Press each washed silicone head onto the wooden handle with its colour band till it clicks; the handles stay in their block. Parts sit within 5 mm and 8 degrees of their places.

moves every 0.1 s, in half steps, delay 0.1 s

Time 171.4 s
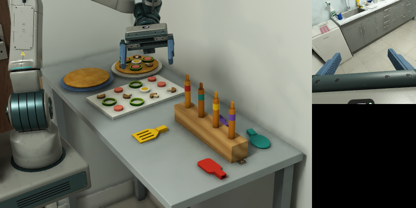C527 R495621550498534406400508505110e412577617

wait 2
R500498500501500499500
R501494501503500497500
R501490501504498496500
R501486501507498495500e486492479
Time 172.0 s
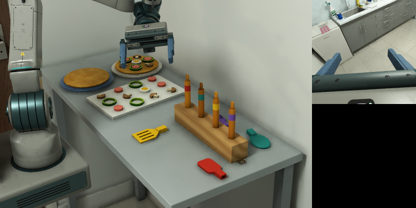C527 R495621550498535406400509505110e412577616

R501484501508498494500e486488471
R501482501508498494500e486486465
R503482503510498492500e484486464
R504482501512498492500e485486460
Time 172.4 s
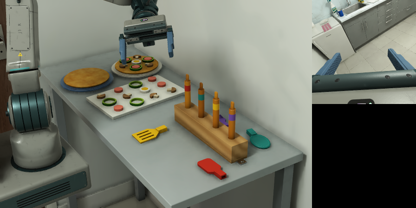C527 R495618551501540408401512504110e409575611

R507482498515498492500e489486455
R510484495517498494500e492486449
R513488495517496496500e496488445
R514492494517496496500e503488443
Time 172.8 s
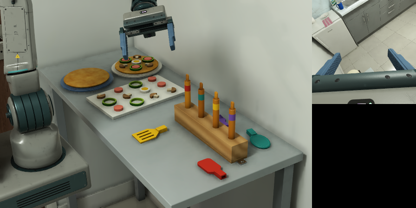C527 R497614551506550414402518504110e407572602

R517498494517498499500e510490441
R521504495518500500500e520490442
R527510494517500502500e527494443
R530514497516498503500e534496447
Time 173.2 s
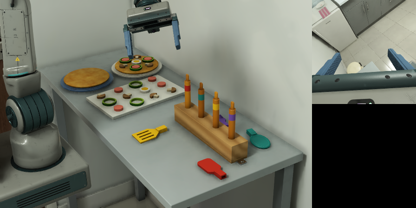C527 R501614550507561421402518505110e409570590

R533520500516498506500
R534524504513498509500
R537530507512500511500
R539532511509500511500e560508476
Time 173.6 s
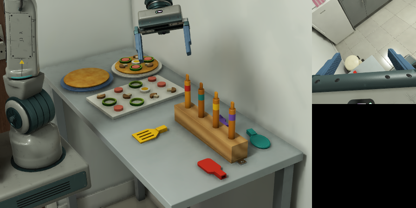C527 R507617550505568427401513505110e417569581

R538534515508500512500e560510490
R538536524504498514500e564512498
R540538528501498514500e564514504
R537534525499500513500e559516510
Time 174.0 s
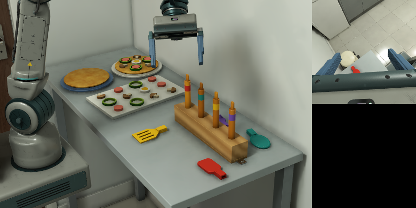C527 R514624553499572431400504505110e429571577

R530532530498500511500e555516517
R528530531496500513500e549516523
R526526531495498512500e545516527
R523522531495498509500e538518529
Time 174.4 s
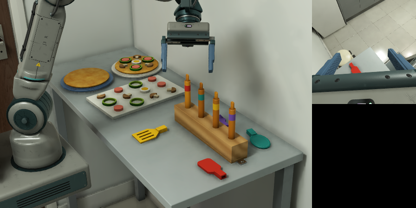C527 R522632559492571430400494505110e441575580

R519520530493498507500e531516528
R517516529493498507500e528514528
R514514526493498505500e524512527
R511512524494500503500e518512525
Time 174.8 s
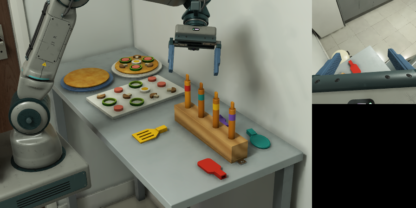C527 R525635565489567427401489504110e448578586

R507508519494500503500e514510521
R506504514e511508515
R503502508499498501500
hold
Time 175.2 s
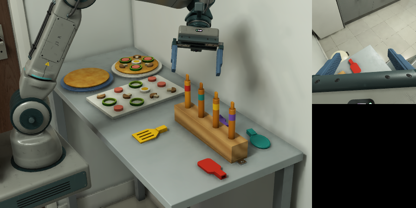C527 R527637569488564424401487504110e451580591

hold
hold
R510508507500502500460
R523516513500504497460
R545530525501514490460
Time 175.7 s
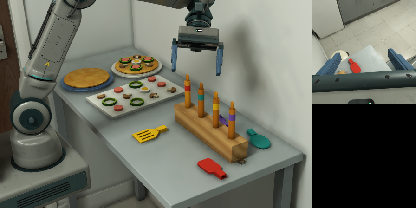C527 R527637569488564424401487504110e452581591

R558540534505526480475
R566544543508542467500
R563544546511556458500
R555540547512566454500
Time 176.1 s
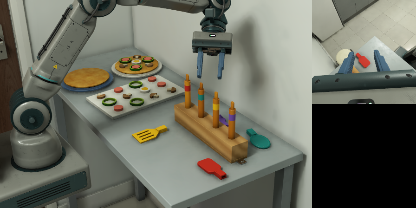C527 R539645576484568429402500522045e464589595

R547538543512570454500
R542536540511572456500
R537538536509574457500
R536544535509574460500
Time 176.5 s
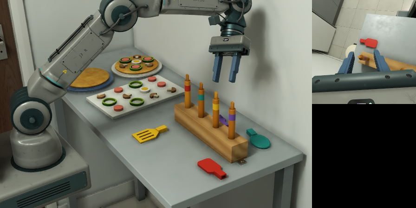C527 R549652585476580444428524565045e477602599

R534546534511576464500
R531548531511576467500
R531550528513578468500
R530550527513578471500
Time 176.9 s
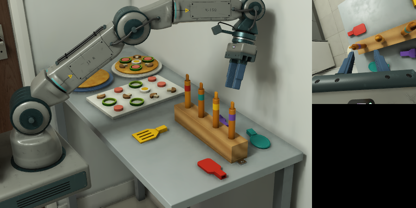C527 R556662593473589464480531593045e485612598

R530550524516580474500
R530552524517580478500
R528554523519582482500
R530558524522582488500
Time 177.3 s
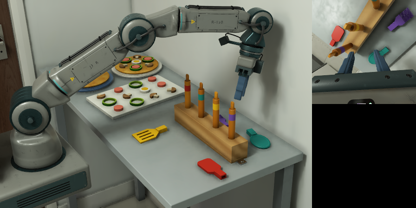C527 R562672598477597488538521590045e488615594

R532562524524582489500
R534566522522574493500
R534568520522562496500
R532568518518544498500
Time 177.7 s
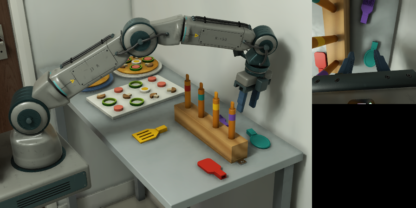C527 R569685603485598514582505556045e490618590

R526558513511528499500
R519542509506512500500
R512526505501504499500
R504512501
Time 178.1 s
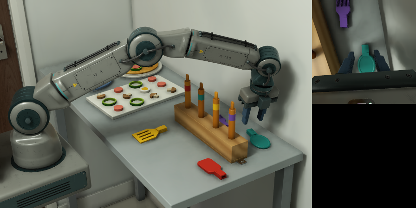C527 R574697606489596526593501536045e494624588

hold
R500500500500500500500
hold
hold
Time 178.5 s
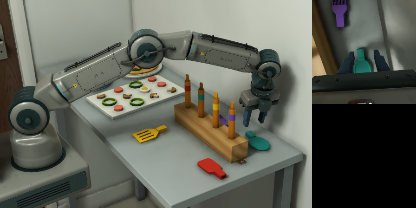C527 R575699606490596526593500536045e494625588

hold
R501488493503500500515
R501478487506498500500
R502468480514486496500
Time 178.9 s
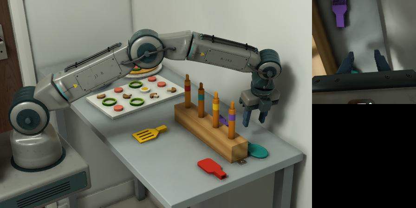C527 R575698606490596526593500536060e494625588

R500466479521472492500
R500470482523450483500
R501478487521434476500
R501486490517424472500
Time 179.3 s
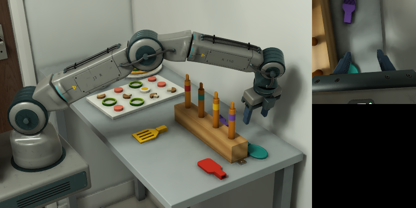C527 R575691601490593536584489553060e494623581

R500490492516420471500
R500490492515418468500
R500492492514420467500
R501494490512422465500
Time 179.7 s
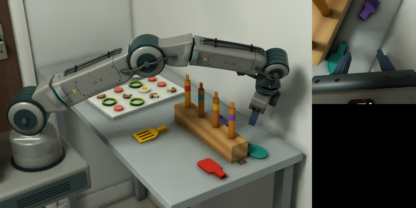C527 R575689600488591540547470583060e495626576

R498494490514424467500
R498496490513424468500
R499498489511424467500
R501500490510424466500
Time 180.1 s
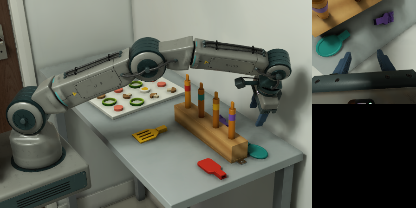C527 R575688598486590542481456588060e496627572

R498504490511424467500
R498508493510422468500
R498512496510422468500
R497512497511422467500
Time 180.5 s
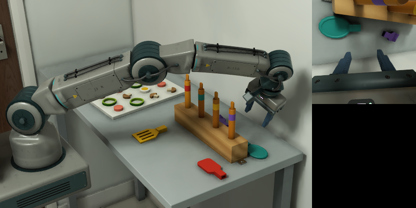C527 R575688596485590541430461559060e496629570

R497512497511420467500
R497512497511420467500
R496514499511422467500
R493514499510426471500
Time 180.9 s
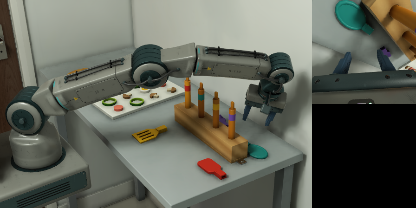C527 R574691595483590539403478508060e497631569

R492514500509436475500
R490514502506452481500
R490512499504468487500
R491504498501484493500
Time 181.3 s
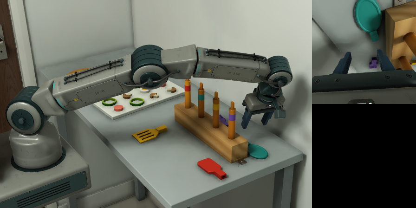C527 R573694595482591537407497463060e496630567

R494504500501494499500
R497500500
R499500499500500500500
hold
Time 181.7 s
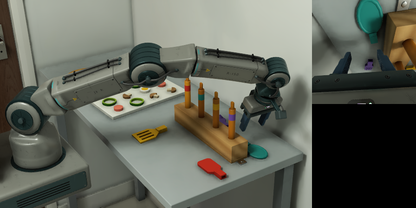C527 R571695595482591537410500456060e496628566

hold
hold
B500500499
B499500498
B499500496
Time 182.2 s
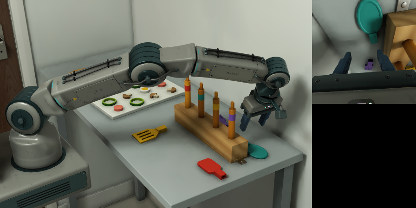C527 R572695595482591536410500456060e495628566

B499500493
B499500492
B498500491
B498500491
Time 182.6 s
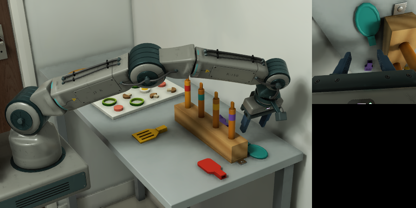C527 R572695592483591537410500457060e495628565

B498500491
B498500492
B498500493
B499500494
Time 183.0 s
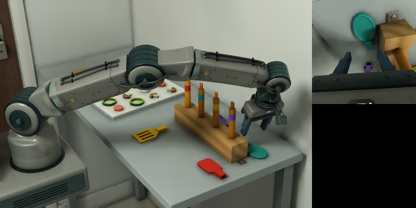C527 R571695587483591537409500459060e494628562

B499500495
hold
hold
hold
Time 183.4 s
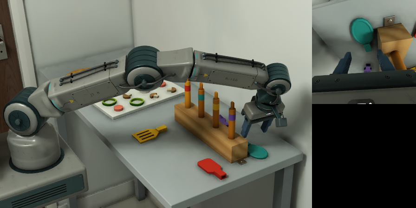C527 R571695585484591538408500461060e494628560

R500500500500500500500
hold
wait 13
R510498504
R519498509
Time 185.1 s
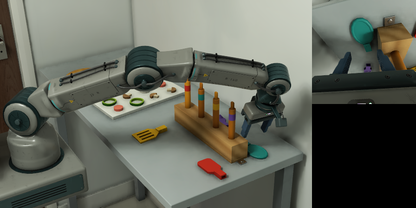C527 R571695585484591538408500461060e494628560

R522502517494496497500
R515504522490492493500
R506508527482484490500
R494516524477478487527
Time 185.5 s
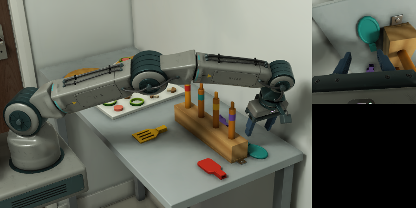C527 R575695588485593534409501458060e496633565

R488518522475478486500
R488514519477480487500
R492510512482486490500
R496506507488492495500
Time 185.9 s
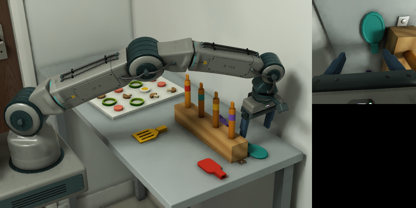C527 R573698592489598519415501447087e494625571

R499502501494496497500
hold
hold
hold
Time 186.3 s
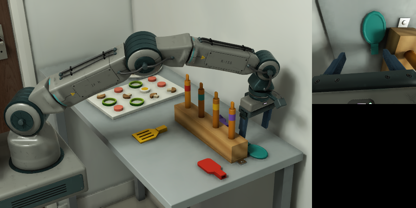C527 R573699594492599511419500442087e493622573

R499514501
R497530503
R497540503501500501500
R497538503
R499530501
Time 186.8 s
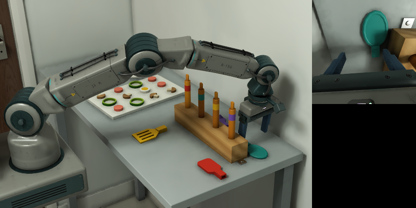C527 R572703594492599511419500442087e493624573

R499522501
R499512501
R499506501
hold
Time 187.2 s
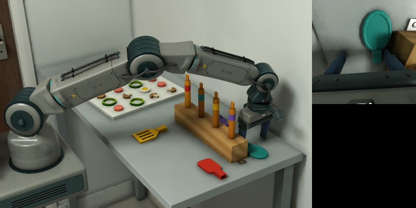C527 R572709594491599512419500442087e494626573

R500500500500498500460
R500500500500498500460
R500500500500500500460
R500500500500500500460
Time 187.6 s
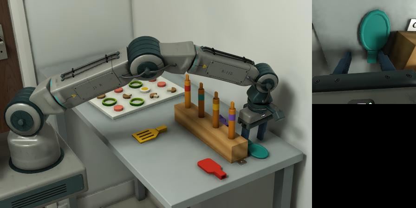C527 R572709594491599511419500441060e494626573

R500500500500500500465
hold
hold
hold
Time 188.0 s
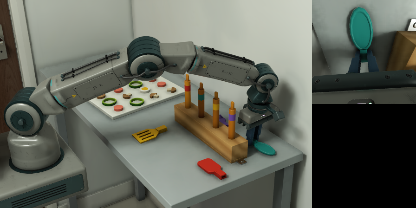C527 R572710594491599511419500441014e494626573

R500490500
R501478501499500499500
R506454508495494493500
R511434515491486486500
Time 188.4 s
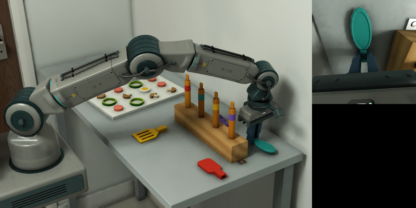C527 R572707595492599511419500441013e494625573

R510418522483470471500
R503414524478454459500
R493416526478442450500
R484424523479438446500
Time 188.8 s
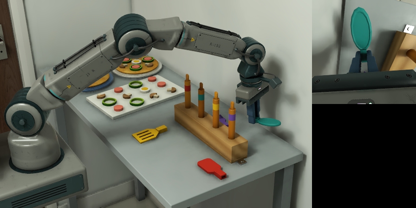C527 R574690599513599500437508422013e486611577

R478434521480436444500
R471436520480438444500
R467442521483442444500
R464448522487446445500
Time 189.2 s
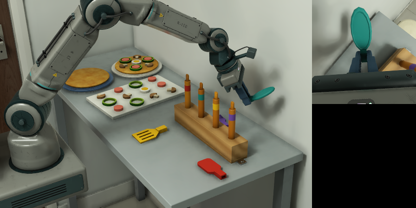C527 R569677603551586500482511402013e467590577

R466458520493454454500
R470468519495462461500
R471474517497466465500e448478555
R468470520498468460500e453484558
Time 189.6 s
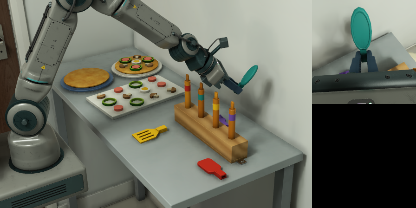C527 R562669607574566516516506401013e450580581

R461464516502468456500e461486537
R451462515505468450500e470488516
R439464517509470451500
R426470519514476461500
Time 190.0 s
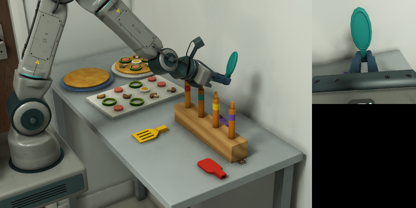C527 R553662610585540535539499408013e442576589

R426480519514480475500
R439494517512488487500
R455504514508494497500
R472508510
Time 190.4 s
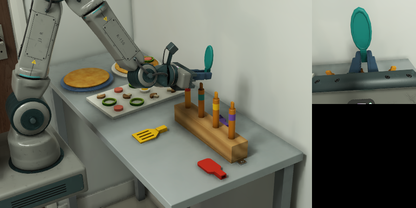C527 R539659614585522547549499413013e437575587

R485504505
R494502503500498500500
hold
hold
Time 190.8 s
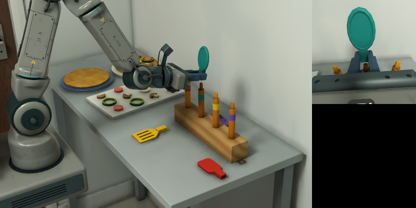C527 R536659615585522548550500413017e436574587

hold
R503508500499500501500
R504514498497502503500
R504516498
R501512499
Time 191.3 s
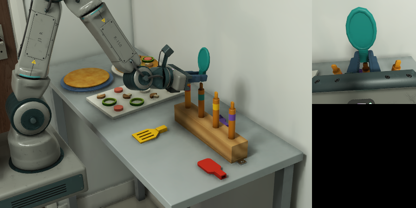C527 R536661615584524548549500413019e437574588

R497508497
R493504496
R490506493
R490506493
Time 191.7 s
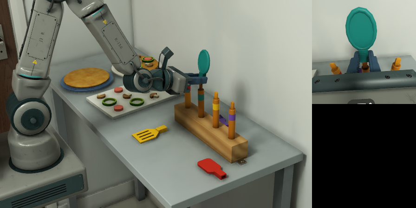C527 R536662615585523548549500413019e438575588

R491508495501500499500
R491510495503500497500
R496508496505500491500
R499510499507500490500
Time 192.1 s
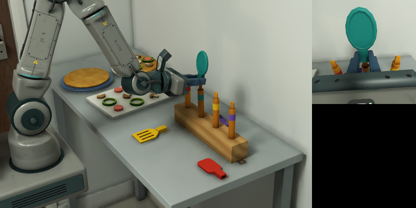C527 R535663614585521548549500413019e439575588

R501510501508500488500
R503508503507500490500
hold
R501506501501500499500
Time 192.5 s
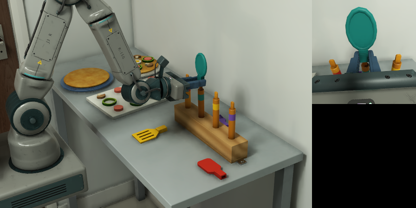C527 R535664614587511549549500413019e446579591

hold
hold
R500516500
R500528500
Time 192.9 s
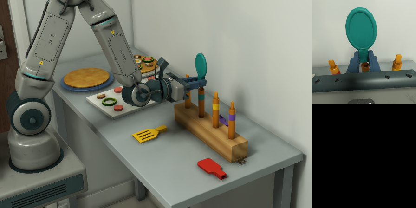C527 R536664614587509549549500413019e447579591

R500536500
R499536501
R500542500
R501550501
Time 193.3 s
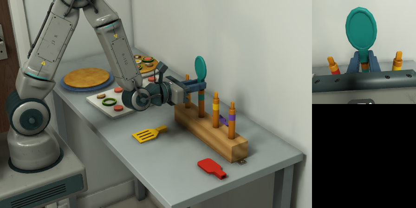C527 R536666614587506549549500413019e452582593

hold
hold
R500530500
R500520500
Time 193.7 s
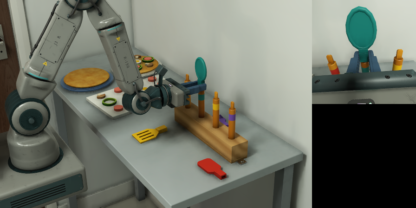C527 R536667614587504549549500413019e454583594

R500510500
R500500500
R499494501
R497490500
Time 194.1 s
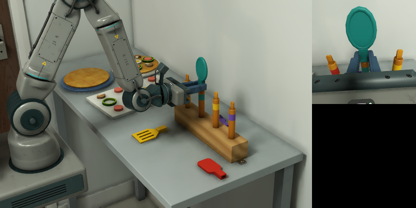C527 R536667614587508549549500413019e451581593

hold
hold
hold
R500506500
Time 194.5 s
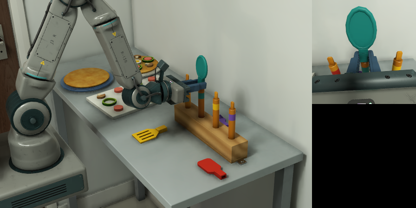C527 R536666614587510549549500413019e449580592

R500512500
R500512500
R500506500500500500526
hold
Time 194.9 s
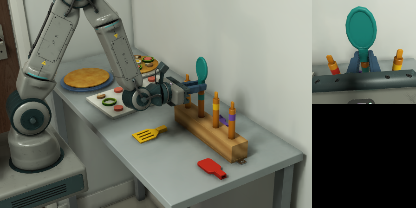C527 R536667614587509549549500413020e451581593

hold
hold
hold
hold
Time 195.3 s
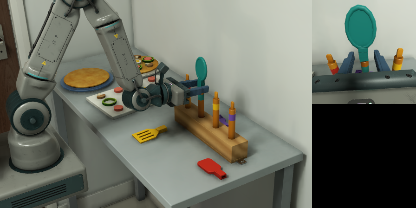C527 R536668614587510549549500413045e451581593

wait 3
R494498497
R488496492
R482488478500502503500
R480478466502502507500
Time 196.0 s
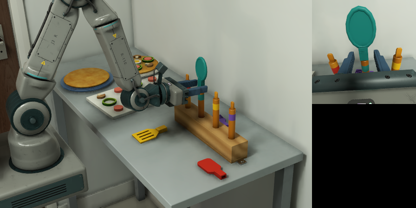C527 R535667614587510549549500413045e450581592

R482462454504506514500
R490448448507512522500
R502440450509518532500
R512440454510524539500
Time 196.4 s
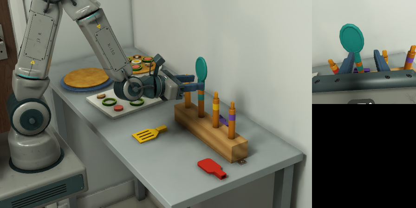C527 R531659604588519544543509410045e437574585

R519442461511532542500
R523444469512536543500
R526446477512540540500
R530450484510544539500
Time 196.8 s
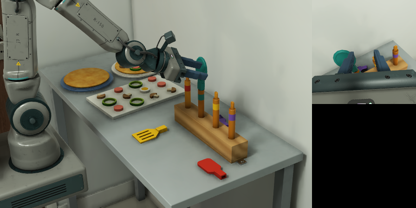C527 R535647597587542528517527405045e416570577

R535452497510550536500
R541456508509554532500
R545470522507558528500
R548484533504564525500
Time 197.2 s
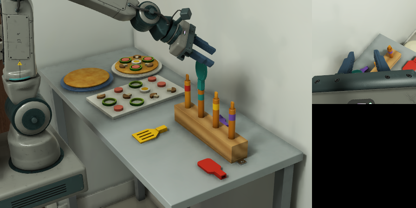C527 R543638597579561502477533409045e415569578

R543504545500568521500
R537522552495572517500
R530542554491574510500
R524558554485572505500
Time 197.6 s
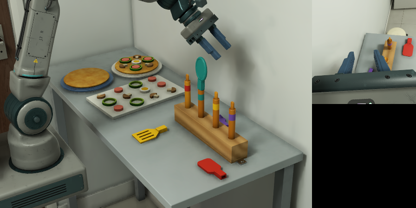C527 R551639606562571466432526431045e433574592

R518576554480562504500
R514590553480550504519
R510604549483534506500
R508612545485518511500
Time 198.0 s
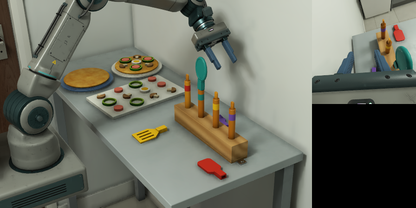C527 R555655618539566436409517461062e454591615

R503618538486510512500
R500622533488508513500
R497620524492506512500
R498610517493504510500
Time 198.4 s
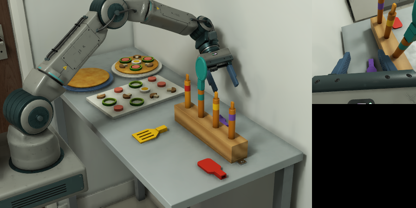C527 R556680626528563427405505468064e466609628

R496590510496504507500
R496574507497502503500
R497550503
R499530501
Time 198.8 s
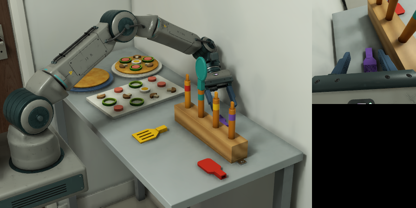C527 R555698628524561425405500470064e472622633

R499514501
hold
hold
hold
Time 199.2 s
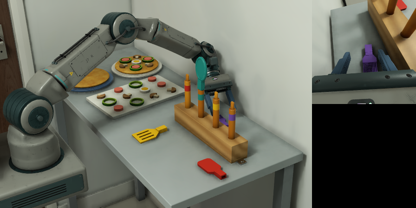C527 R555700628524561425405500470064e472624634

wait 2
R502510489
R506520478
R507528471500502500500
R507526474
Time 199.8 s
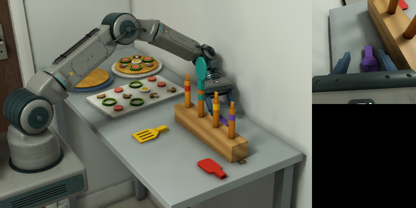C527 R556703625524561425405500470064e473624633

R505522480
R504516487
R502510491
hold
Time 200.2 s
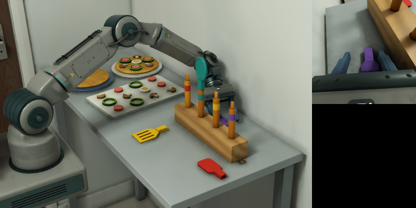C527 R556707622523562425404500471064e475626632

hold
R500500500501500501460
R500500500501500501460
R500500500500500500460
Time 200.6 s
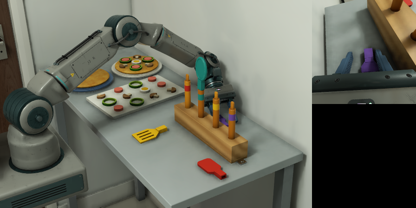C527 R556707621523562425404500471053e475626632

R499500501500500500476
hold
hold
hold
R500488500
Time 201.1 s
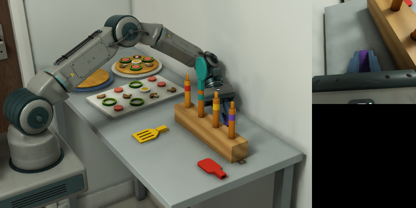C527 R556707621523562425404500471019e475626632

R501470499
R501440499501498496500
R500414500502496491500
R500388503505494483500
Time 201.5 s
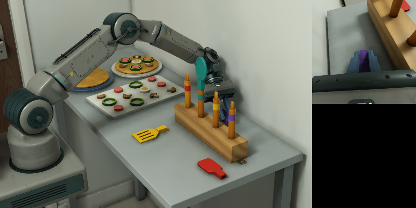C527 R557702621524562425405501470019e474622631

R501376501509492475500
R503376503522496466500
R503382503538502458500
R501394501553508453500
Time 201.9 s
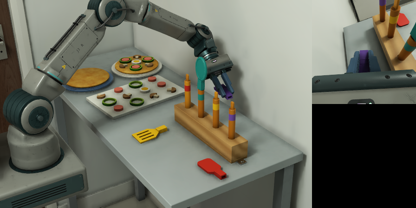C527 R557678622538563432408519467019e463605626

R500404500562514456500
R497414497567518461500
R495420490569520468500
R492430479567522477500
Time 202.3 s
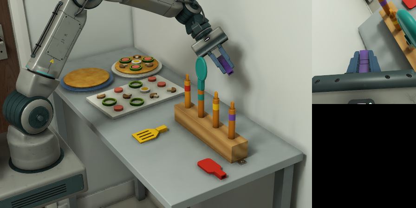C527 R557658622554572456418556492019e450587613

R491440468564524483500
R493462454562526491500
R494482441562526497500
R495502431564528504500
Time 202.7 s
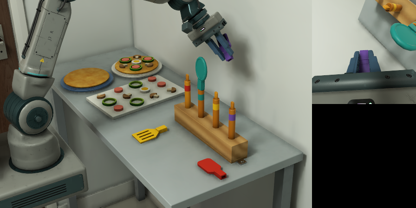C527 R556646617559578478427563528019e441578599

R494518427566530508500
R496530424564532512500
R498538422562532515500
R500542419555528517500
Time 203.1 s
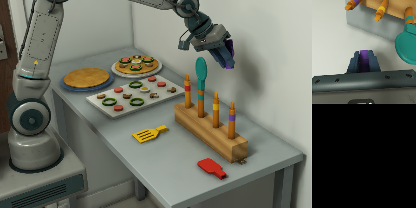C527 R554648601554584506438534571019e439575586

R502544421543522518500
R502538429529514513500
R503530443515508508500
R501522460506504503500
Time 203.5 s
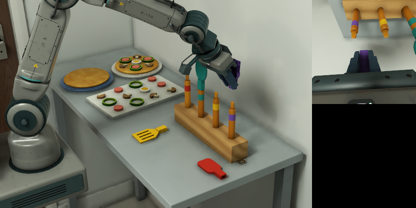C527 R555657585547585525449503586019e445577577

R502512474
R501506487
hold
R500500500
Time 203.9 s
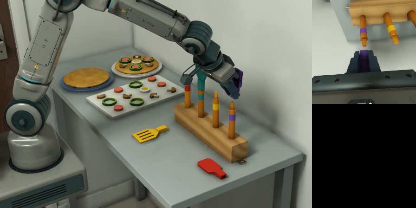C527 R555660579546585526451500587019e447578575

hold
R499502499
R497508500497498503500
R496516502493498505500
R497516503
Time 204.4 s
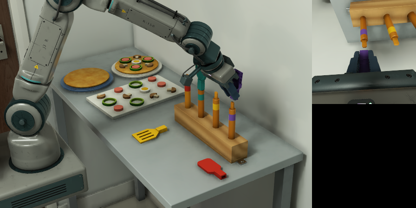C527 R554661579545585526450501587019e447578575

R497512503
R496506499
R493504496
R491504495499500501500
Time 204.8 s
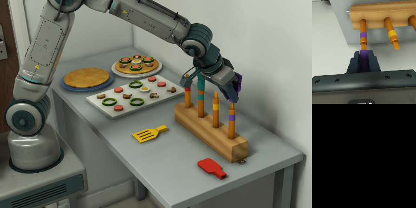C527 R554663579545586524450502586019e447578576

R491506495
R493506496501500499500
R493504496504500496500
R496506499505500491500
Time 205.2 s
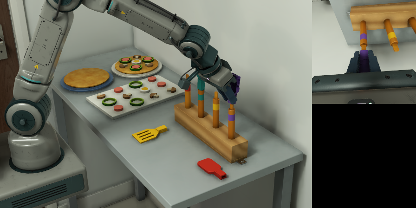C527 R553663578546585525450502586019e446578575

R499508499507500490500
R501510501508500488500
R504508501507500490500
R504506501504500493500
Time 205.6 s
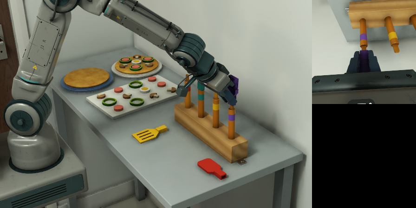C527 R553665578553580529450502587019e445577573

hold
hold
hold
R500514500
R500522500
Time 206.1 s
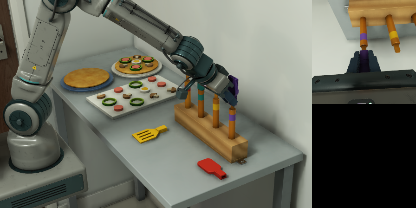C527 R553665578555578530450502587019e445577572

R500530500
R501530501
R499534501
R500540500
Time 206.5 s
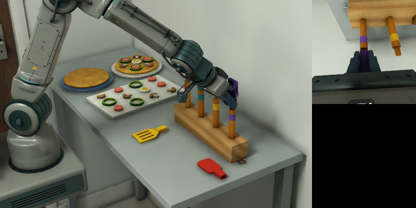C527 R553667579556577530450502587019e446577571

R500546500
R501548501
R500544500
R501542501
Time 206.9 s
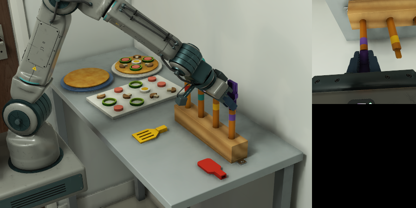C527 R553669578556577530450502587019e446578570

R501532501
R501520501
R501508501
R501498501
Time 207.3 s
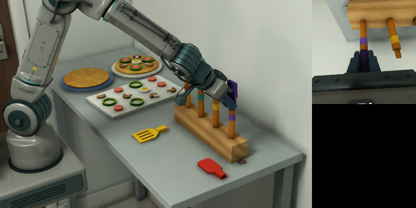C527 R553669578556577530450502587019e446578570

R501492501
R500488500
R500490500
hold
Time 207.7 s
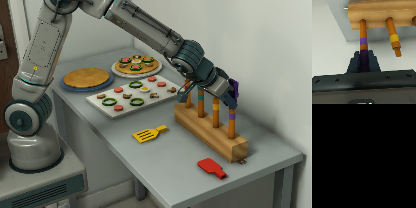C527 R553667578554579530450502587019e446578571

hold
hold
R500506500
R500512500
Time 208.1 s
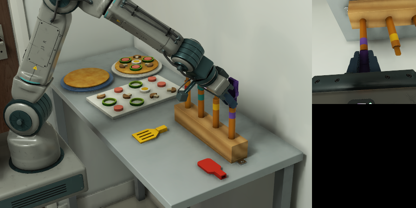C527 R553667579554579530450502587019e446577571

R500512500
R500506500500500500526
hold
hold
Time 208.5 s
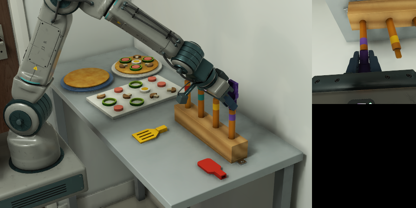C527 R553669579554579530450502587037e446578571

hold
hold
hold
R493488496
R484476491
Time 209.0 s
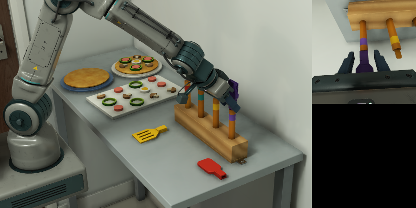C527 R553669579554579530450502587045e446578571

R475464486
R471462484
R475466486
R481474491
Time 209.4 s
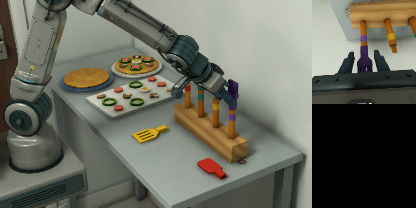C527 R549662576554579530450502587045e440575572

R491486495
hold
hold
R500500500
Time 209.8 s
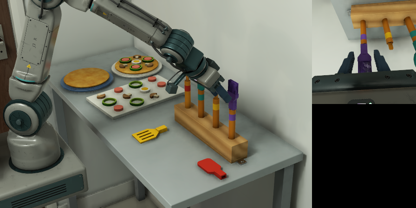C527 R546659575554579530450502587045e437574572

B499500500
B490500500
B475500500
B460500499
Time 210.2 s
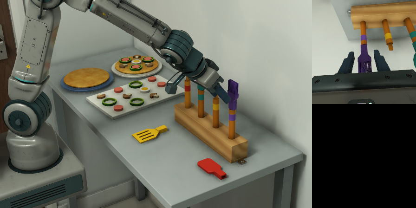C527 R546659575554579530450502587045e436574571

B451500499
R499498499 B452500499
B461500500
B478500500
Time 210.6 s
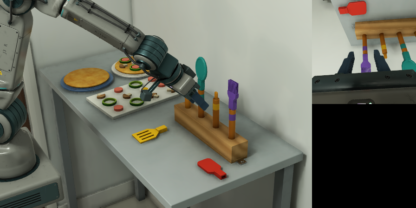C527 R528659564554579530450502587045e420574563

hold
hold
hold
hold
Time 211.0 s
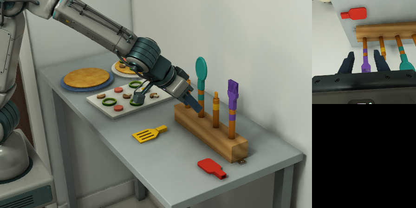C527 R525659563554579530450502587045e415574560

hold
hold
R504512504497498500527
R509526508492494500500
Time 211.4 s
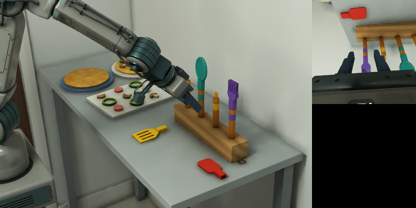C527 R525659563554579529450502587048e416574560

R515544511475484504500
R515554508458472508500
R514558502442460510500
R512556492433450512500
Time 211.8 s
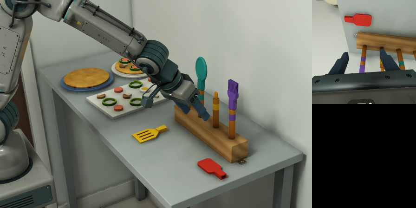C527 R528668564548586520437517576072e422576562

R511552485430446515500
R509548481432444519500
R509546481433444520500
R510546480434442519500
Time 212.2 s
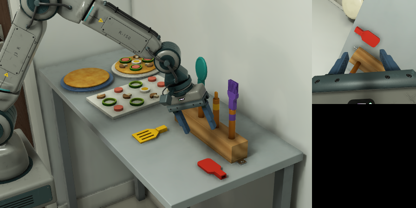C527 R530679561535593492412536532072e431581570

R512544481436440520500
R513544482437442524500
R515544484440446524500
R516546485446450524500
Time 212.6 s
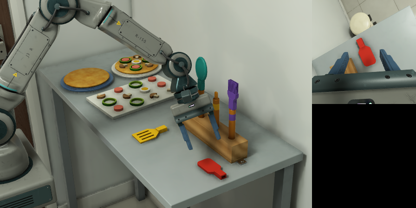C527 R532687558530590467405526485072e440587579

R518546484456460519500
R516546485468472514500
R514538491483484506500
R510524492493494502500
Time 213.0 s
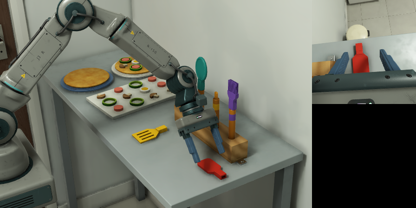C527 R536697555530580448413501451072e448596588

R504512496
hold
R499500501500500500500
hold
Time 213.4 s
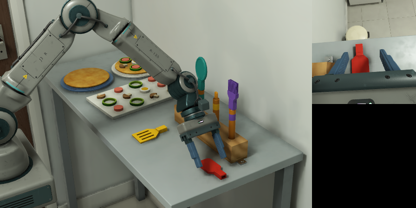C527 R537700554531579447413500450072e450599590

hold
hold
R504512493
R508524485
R510532480
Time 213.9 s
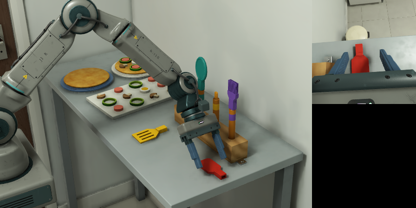C527 R537700554531579447413500450072e451599590

R509530481
R506526484
R505520491
R504512496
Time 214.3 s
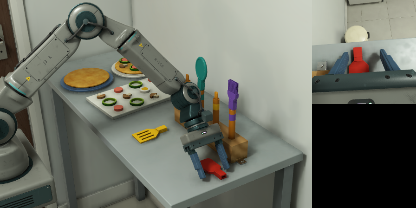C527 R539707550531579447413500450072e454603589

R501504499
hold
R499500499500500500460
R500500500500500500460
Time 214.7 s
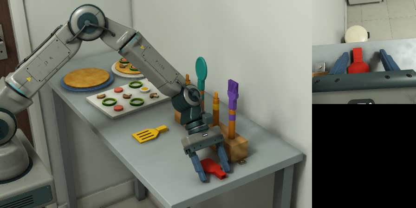C527 R539708549531579447413500450070e455604589

R500500500500500500460
R500500500500500500468
hold
hold
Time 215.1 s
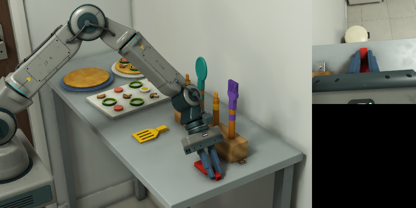C527 R539708549531579447413500450014e455604589

hold
hold
R497494503
R496484507
R491470519503502500500
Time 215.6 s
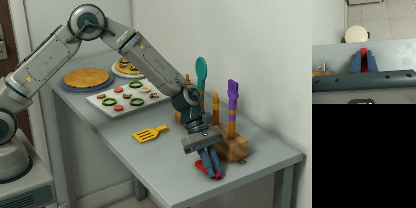C527 R539708550531579447413500450013e455604589

R482456535507506495500
R469440558519514488500
R461430578532524480500
R459430587544534475500e426436492
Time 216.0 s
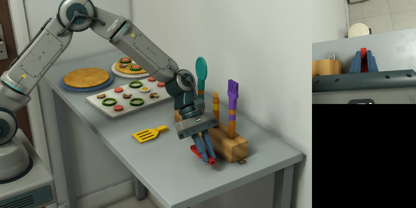C527 R534698558532582452411510456013e448597589

R460436586554542470500
R465440584559546470500
R466442582564548471500
R467446581565548476500
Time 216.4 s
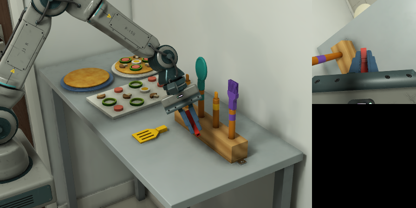C527 R527684576539588474408539494013e433584587

R469446582565546478500
R472446582567544482500
R474446585569544484500
R477446587572544487500
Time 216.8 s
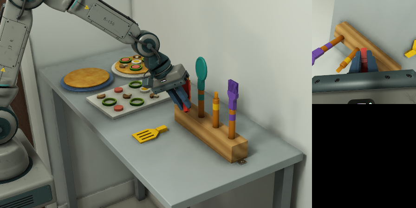C527 R521675591547588498419545538013e420576580

R481448593572542489500
R489450595566536492500
R498454598559530494500
R512466594545522498500
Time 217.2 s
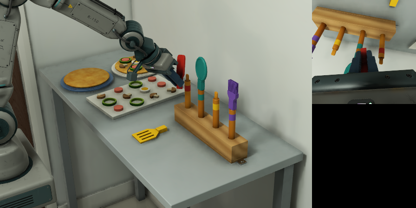C527 R517664610558578523439522577013e411573575

R523478582534514498500
R530490568520508499500
R529498548511504499500
R523500534
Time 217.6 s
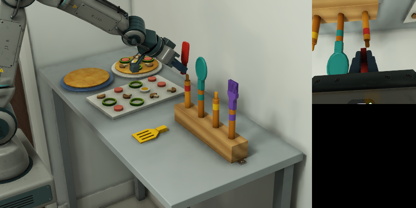C527 R521659626562570535450502587013e414574577

R515504519
R507502507
hold
R500498500
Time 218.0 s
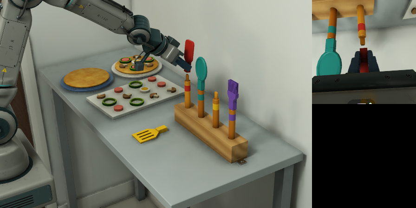C527 R525660631562569536450500587016e418576580

hold
hold
R503506500500502500500
R506512500
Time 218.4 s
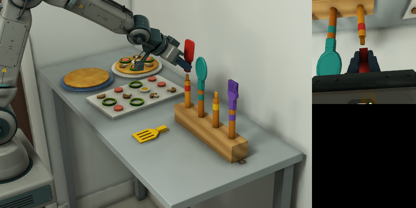C527 R525659631563569536450500587019e418576580

R506514503
R501512501
R497508497
R494504495
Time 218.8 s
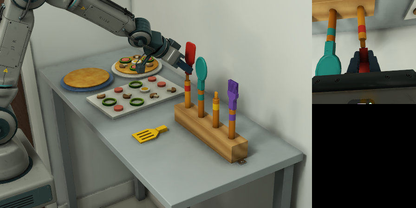C527 R526662632563569535451500587019e419576580

R491504495
R490506496
R491508495501500499500
R493510496503500497500
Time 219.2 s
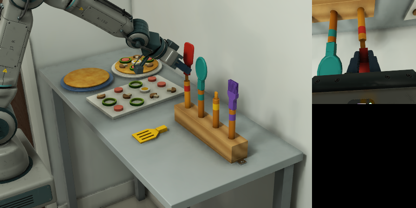C527 R524662631564568536451500587019e419576579

R497514497504500493500
R500512500507500490500
R503508500508500488500
R506506500508500488500
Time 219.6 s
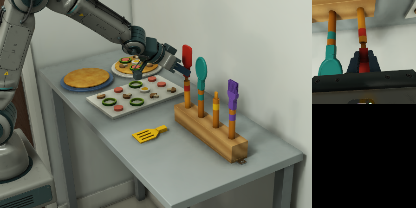C527 R524664631568563538451500587019e422576573

R504502504e521510468
hold
hold
hold
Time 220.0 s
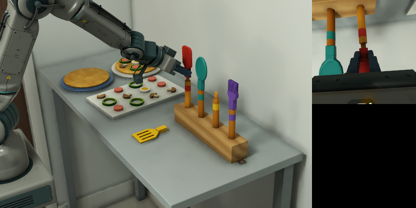C527 R525664631571559540451500587019e426578566

R500510500
R500520500
R500530500500500500500
R501530501
R500534500
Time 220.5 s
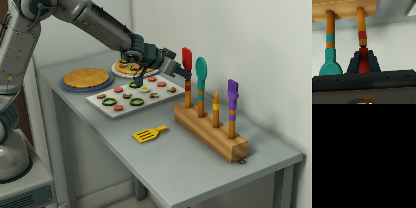C527 R525666631571558540451500587019e428579565

R501542501
R503550500
R503544503
R500546500
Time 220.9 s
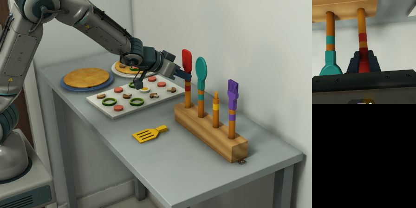C527 R525667631573556540451501587020e430580563

R501544501
R501534501
R501520501
R501508501
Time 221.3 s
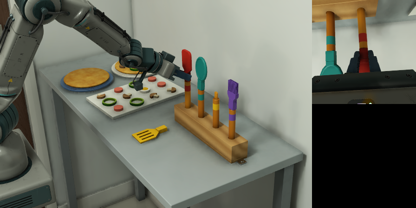C527 R524668631574554540451501587019e430580563

R501498501
R500492500
R497488500
R499490499
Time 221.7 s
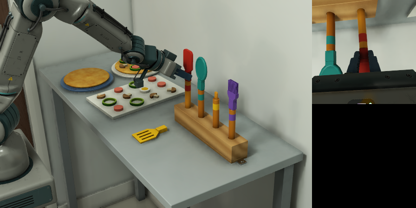C527 R525667631571558540451500587019e428579565

hold
hold
hold
R500506500
R500512500
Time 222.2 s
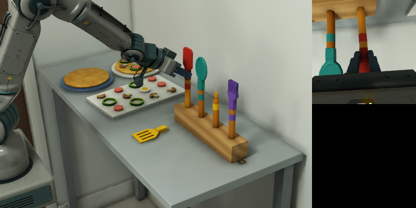C527 R525666631571558540451500587019e427579566

R500512500
R500506500500500500526
hold
hold
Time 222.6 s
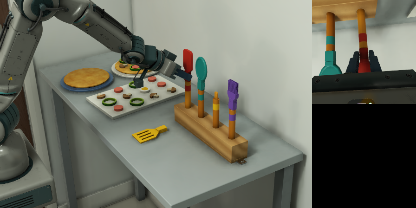C527 R525668631571558540451500587037e428579565

hold
hold
hold
hold
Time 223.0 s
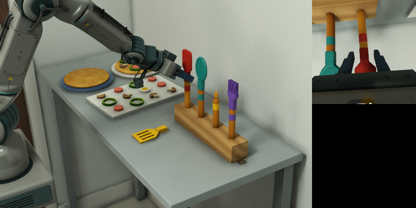C527 R525668631571558540451500587045e428579565

R497500497
R493500496
R485504492
R477514487500500503500
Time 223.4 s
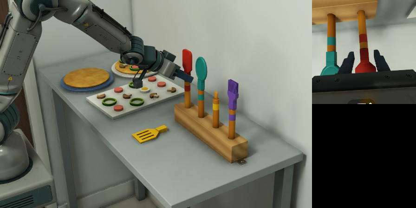C527 R524668630571558540451500587045e428579565

R458538478498500509500
R443564467495498514500
R435586465493498520500
R434594462490498523500
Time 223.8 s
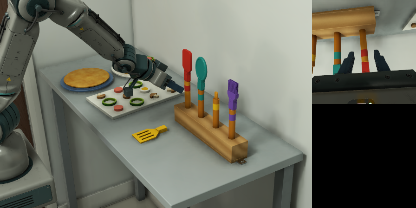C527 R514677625566564539451499587045e427579562

R437592465488498519500
R443582467489500512500e525514493
R456564474493500507500e528516487
R468544479e522512485
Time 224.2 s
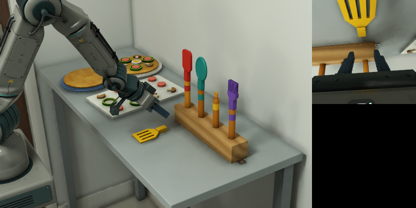C527 R502695618558574534450499587045e431581561

R480526487499500501500e515508489
R488514492e508506494
Re504502498
hold
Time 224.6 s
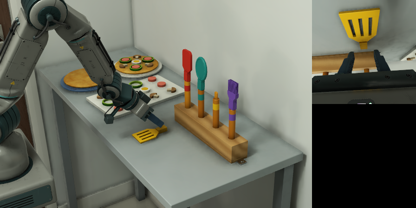C527 R498700616557575533450499587045e434583558

hold
hold
R504512504
R510524507
R516532509
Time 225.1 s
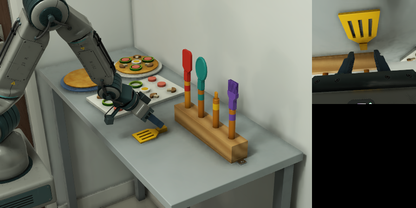C527 R499701616557575533450500587045e435583558

R516532509499502499500
R512526508
R510518507
R507508501
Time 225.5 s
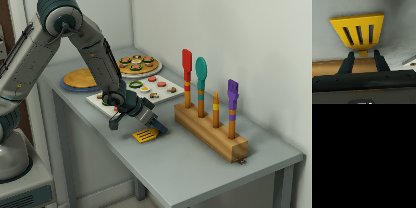C527 R502707618558575532451500587045e443588560

R503504500
hold
R500500500500500500460
R499500501500500500460
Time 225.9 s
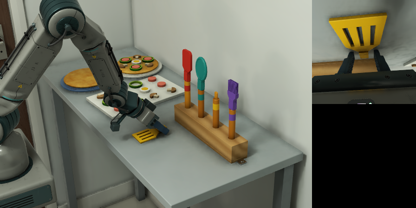C527 R502708618558575532451500587043e444589560

R499500501500500500473
hold
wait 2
R501492499
R503482497503502503500
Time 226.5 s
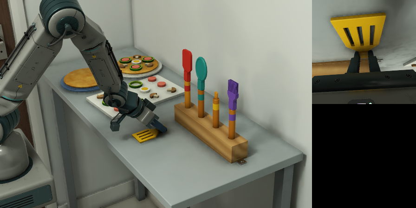C527 R502708618558575532451500587018e444589560

R508462488507508507500
R515446481515518511500
R521436471528534520500
R527436465540548531500
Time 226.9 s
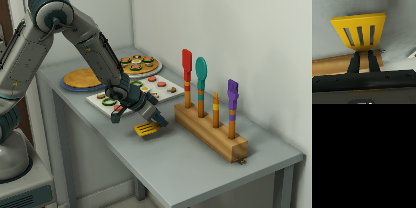C527 R504700616557575533459491591018e438585559

R527444465546558536500
R524452470549562536500
R521458473549564536500
R521460473546564536500
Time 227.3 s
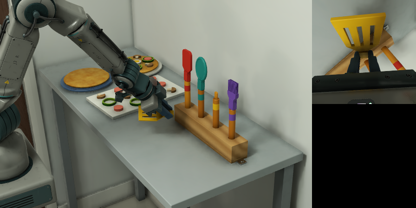C527 R509689609552578535505456590018e429580555

R521462473544564535500
R521462476543566533500
R523464472544566532500
R523464472544566532500
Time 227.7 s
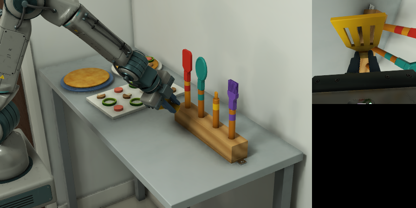C527 R514681604550579537554439558018e423576561

R525466472544568532500
R525464472543568530500
R527464473544568529500
R528464472545570527500
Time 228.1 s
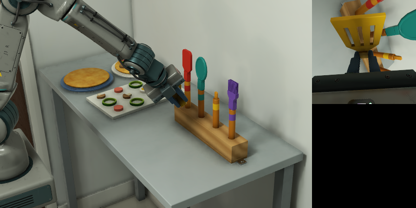C527 R518674599550578537581442512018e420575565

R530464473545570527500
R534464474545570525500
R541464478546568523500
R549466485545566522500
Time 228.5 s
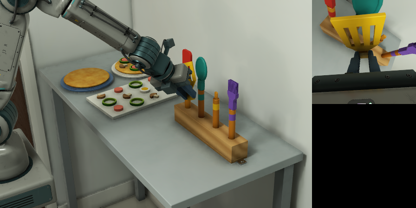C527 R526666593554576536579467449018e419575567

R556472497541556518500
R560478511533548514500
R558486520525534509500
R552492526514522505500
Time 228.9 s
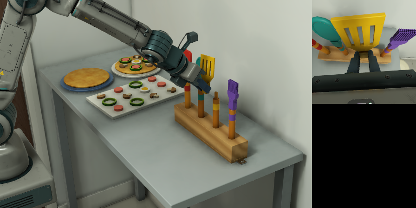C527 R537660593559573535556494417018e424577570

R538498521509512502500
R525498514
R510498507
hold
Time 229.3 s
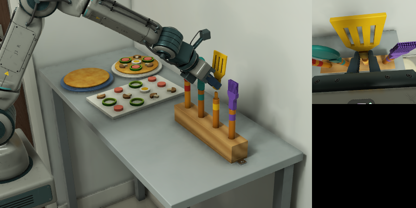C527 R544660596560573534549500413019e429580573

R500500500
hold
R500502500
R500508500
R503512500
R503514500
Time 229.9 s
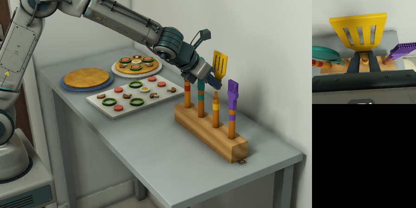C527 R545660597560572534550500413019e430580573

R500512500
R496508499
R493504496
R491502495499500501500
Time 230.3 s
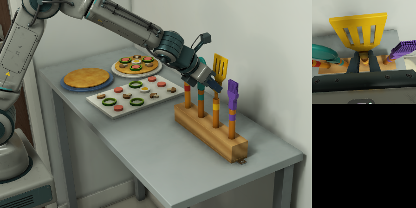C527 R545663597560572534550500413019e431581573

R491504495
R493504496501500499500
R493506496504500496500
R496506499505500491500
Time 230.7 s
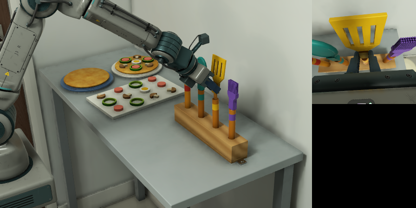C527 R543663596560572534550499413019e430580572

R500508500508500488500
R504508501508500488500
R507506501507500490500
R503504503504500493500
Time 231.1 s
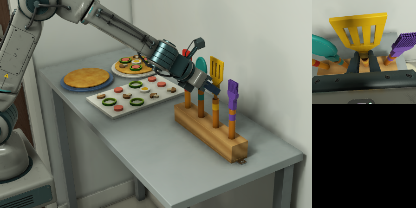C527 R544664596566565537549500413019e430580567

hold
R500502500
hold
R500504500
R500512500
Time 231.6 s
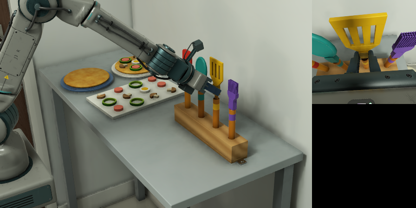C527 R544665596568562539549500413019e431580564

R500522500
R501530499
R500530500
R500534500
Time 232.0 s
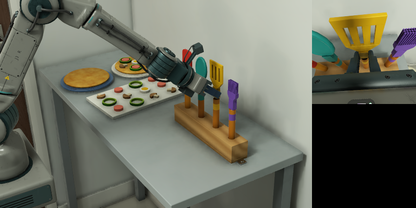C527 R544667596568562539549500413019e432581564

R503538500
R500540500
R501546501
R501548501
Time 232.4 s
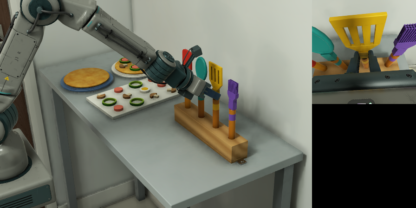C527 R544668596569560539550500413019e433582563

R501546501
R501534501
R501522501
R501508501
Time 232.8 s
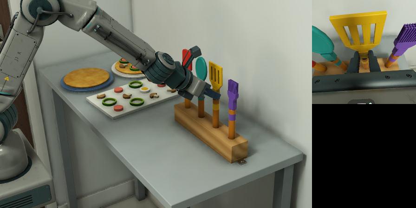C527 R544668596570559540550499413019e433582563

R501496501
R501490501
R500486500
hold
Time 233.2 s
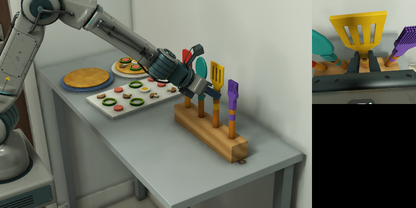C527 R544668596568563538549500413019e432581564

hold
hold
R499506501
R500510500
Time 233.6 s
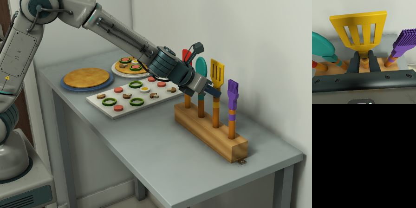C527 R544666596568563538549500413019e432581564

R500510500
R500504500500500500526
hold
hold
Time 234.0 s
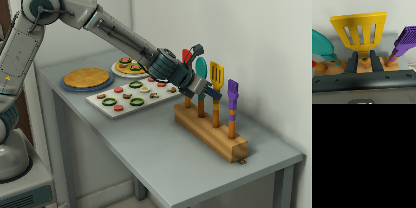C527 R544668596568563538549500413028e433581564

hold
hold
hold
hold
R491494495
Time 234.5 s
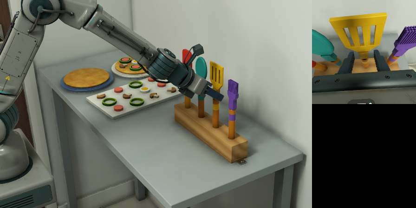C527 R544668596568563538549500413045e433581563

R481486488
R466470480
R458460475
R452454473
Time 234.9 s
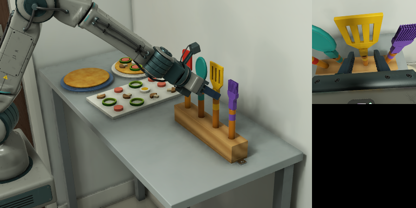C527 R541665594568563538549500413045e428579563

R449456473
R452458473
R455460475
R466468480
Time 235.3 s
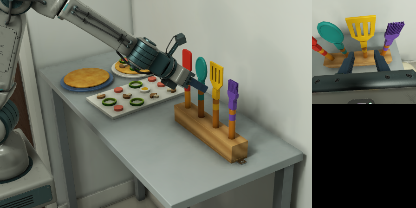C527 R531656589568562538549500413045e415574563

R478480488
R491492495
hold
hold
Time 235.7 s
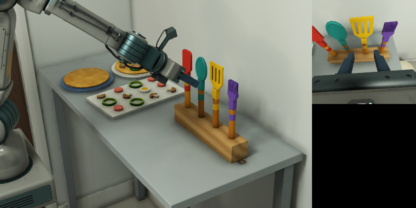C527 R525651586568562539549500413045e409572564

hold
R500500500
hold
hold
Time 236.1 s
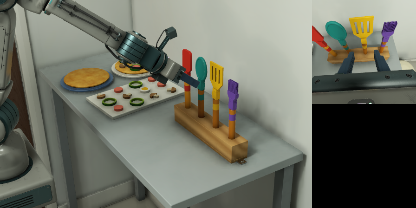C527 R525651586568562539549500413045e409572564

hold
hold
hold
hold
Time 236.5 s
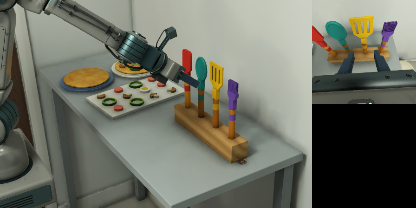C527 R525651586568562538549500413045e409572564

done
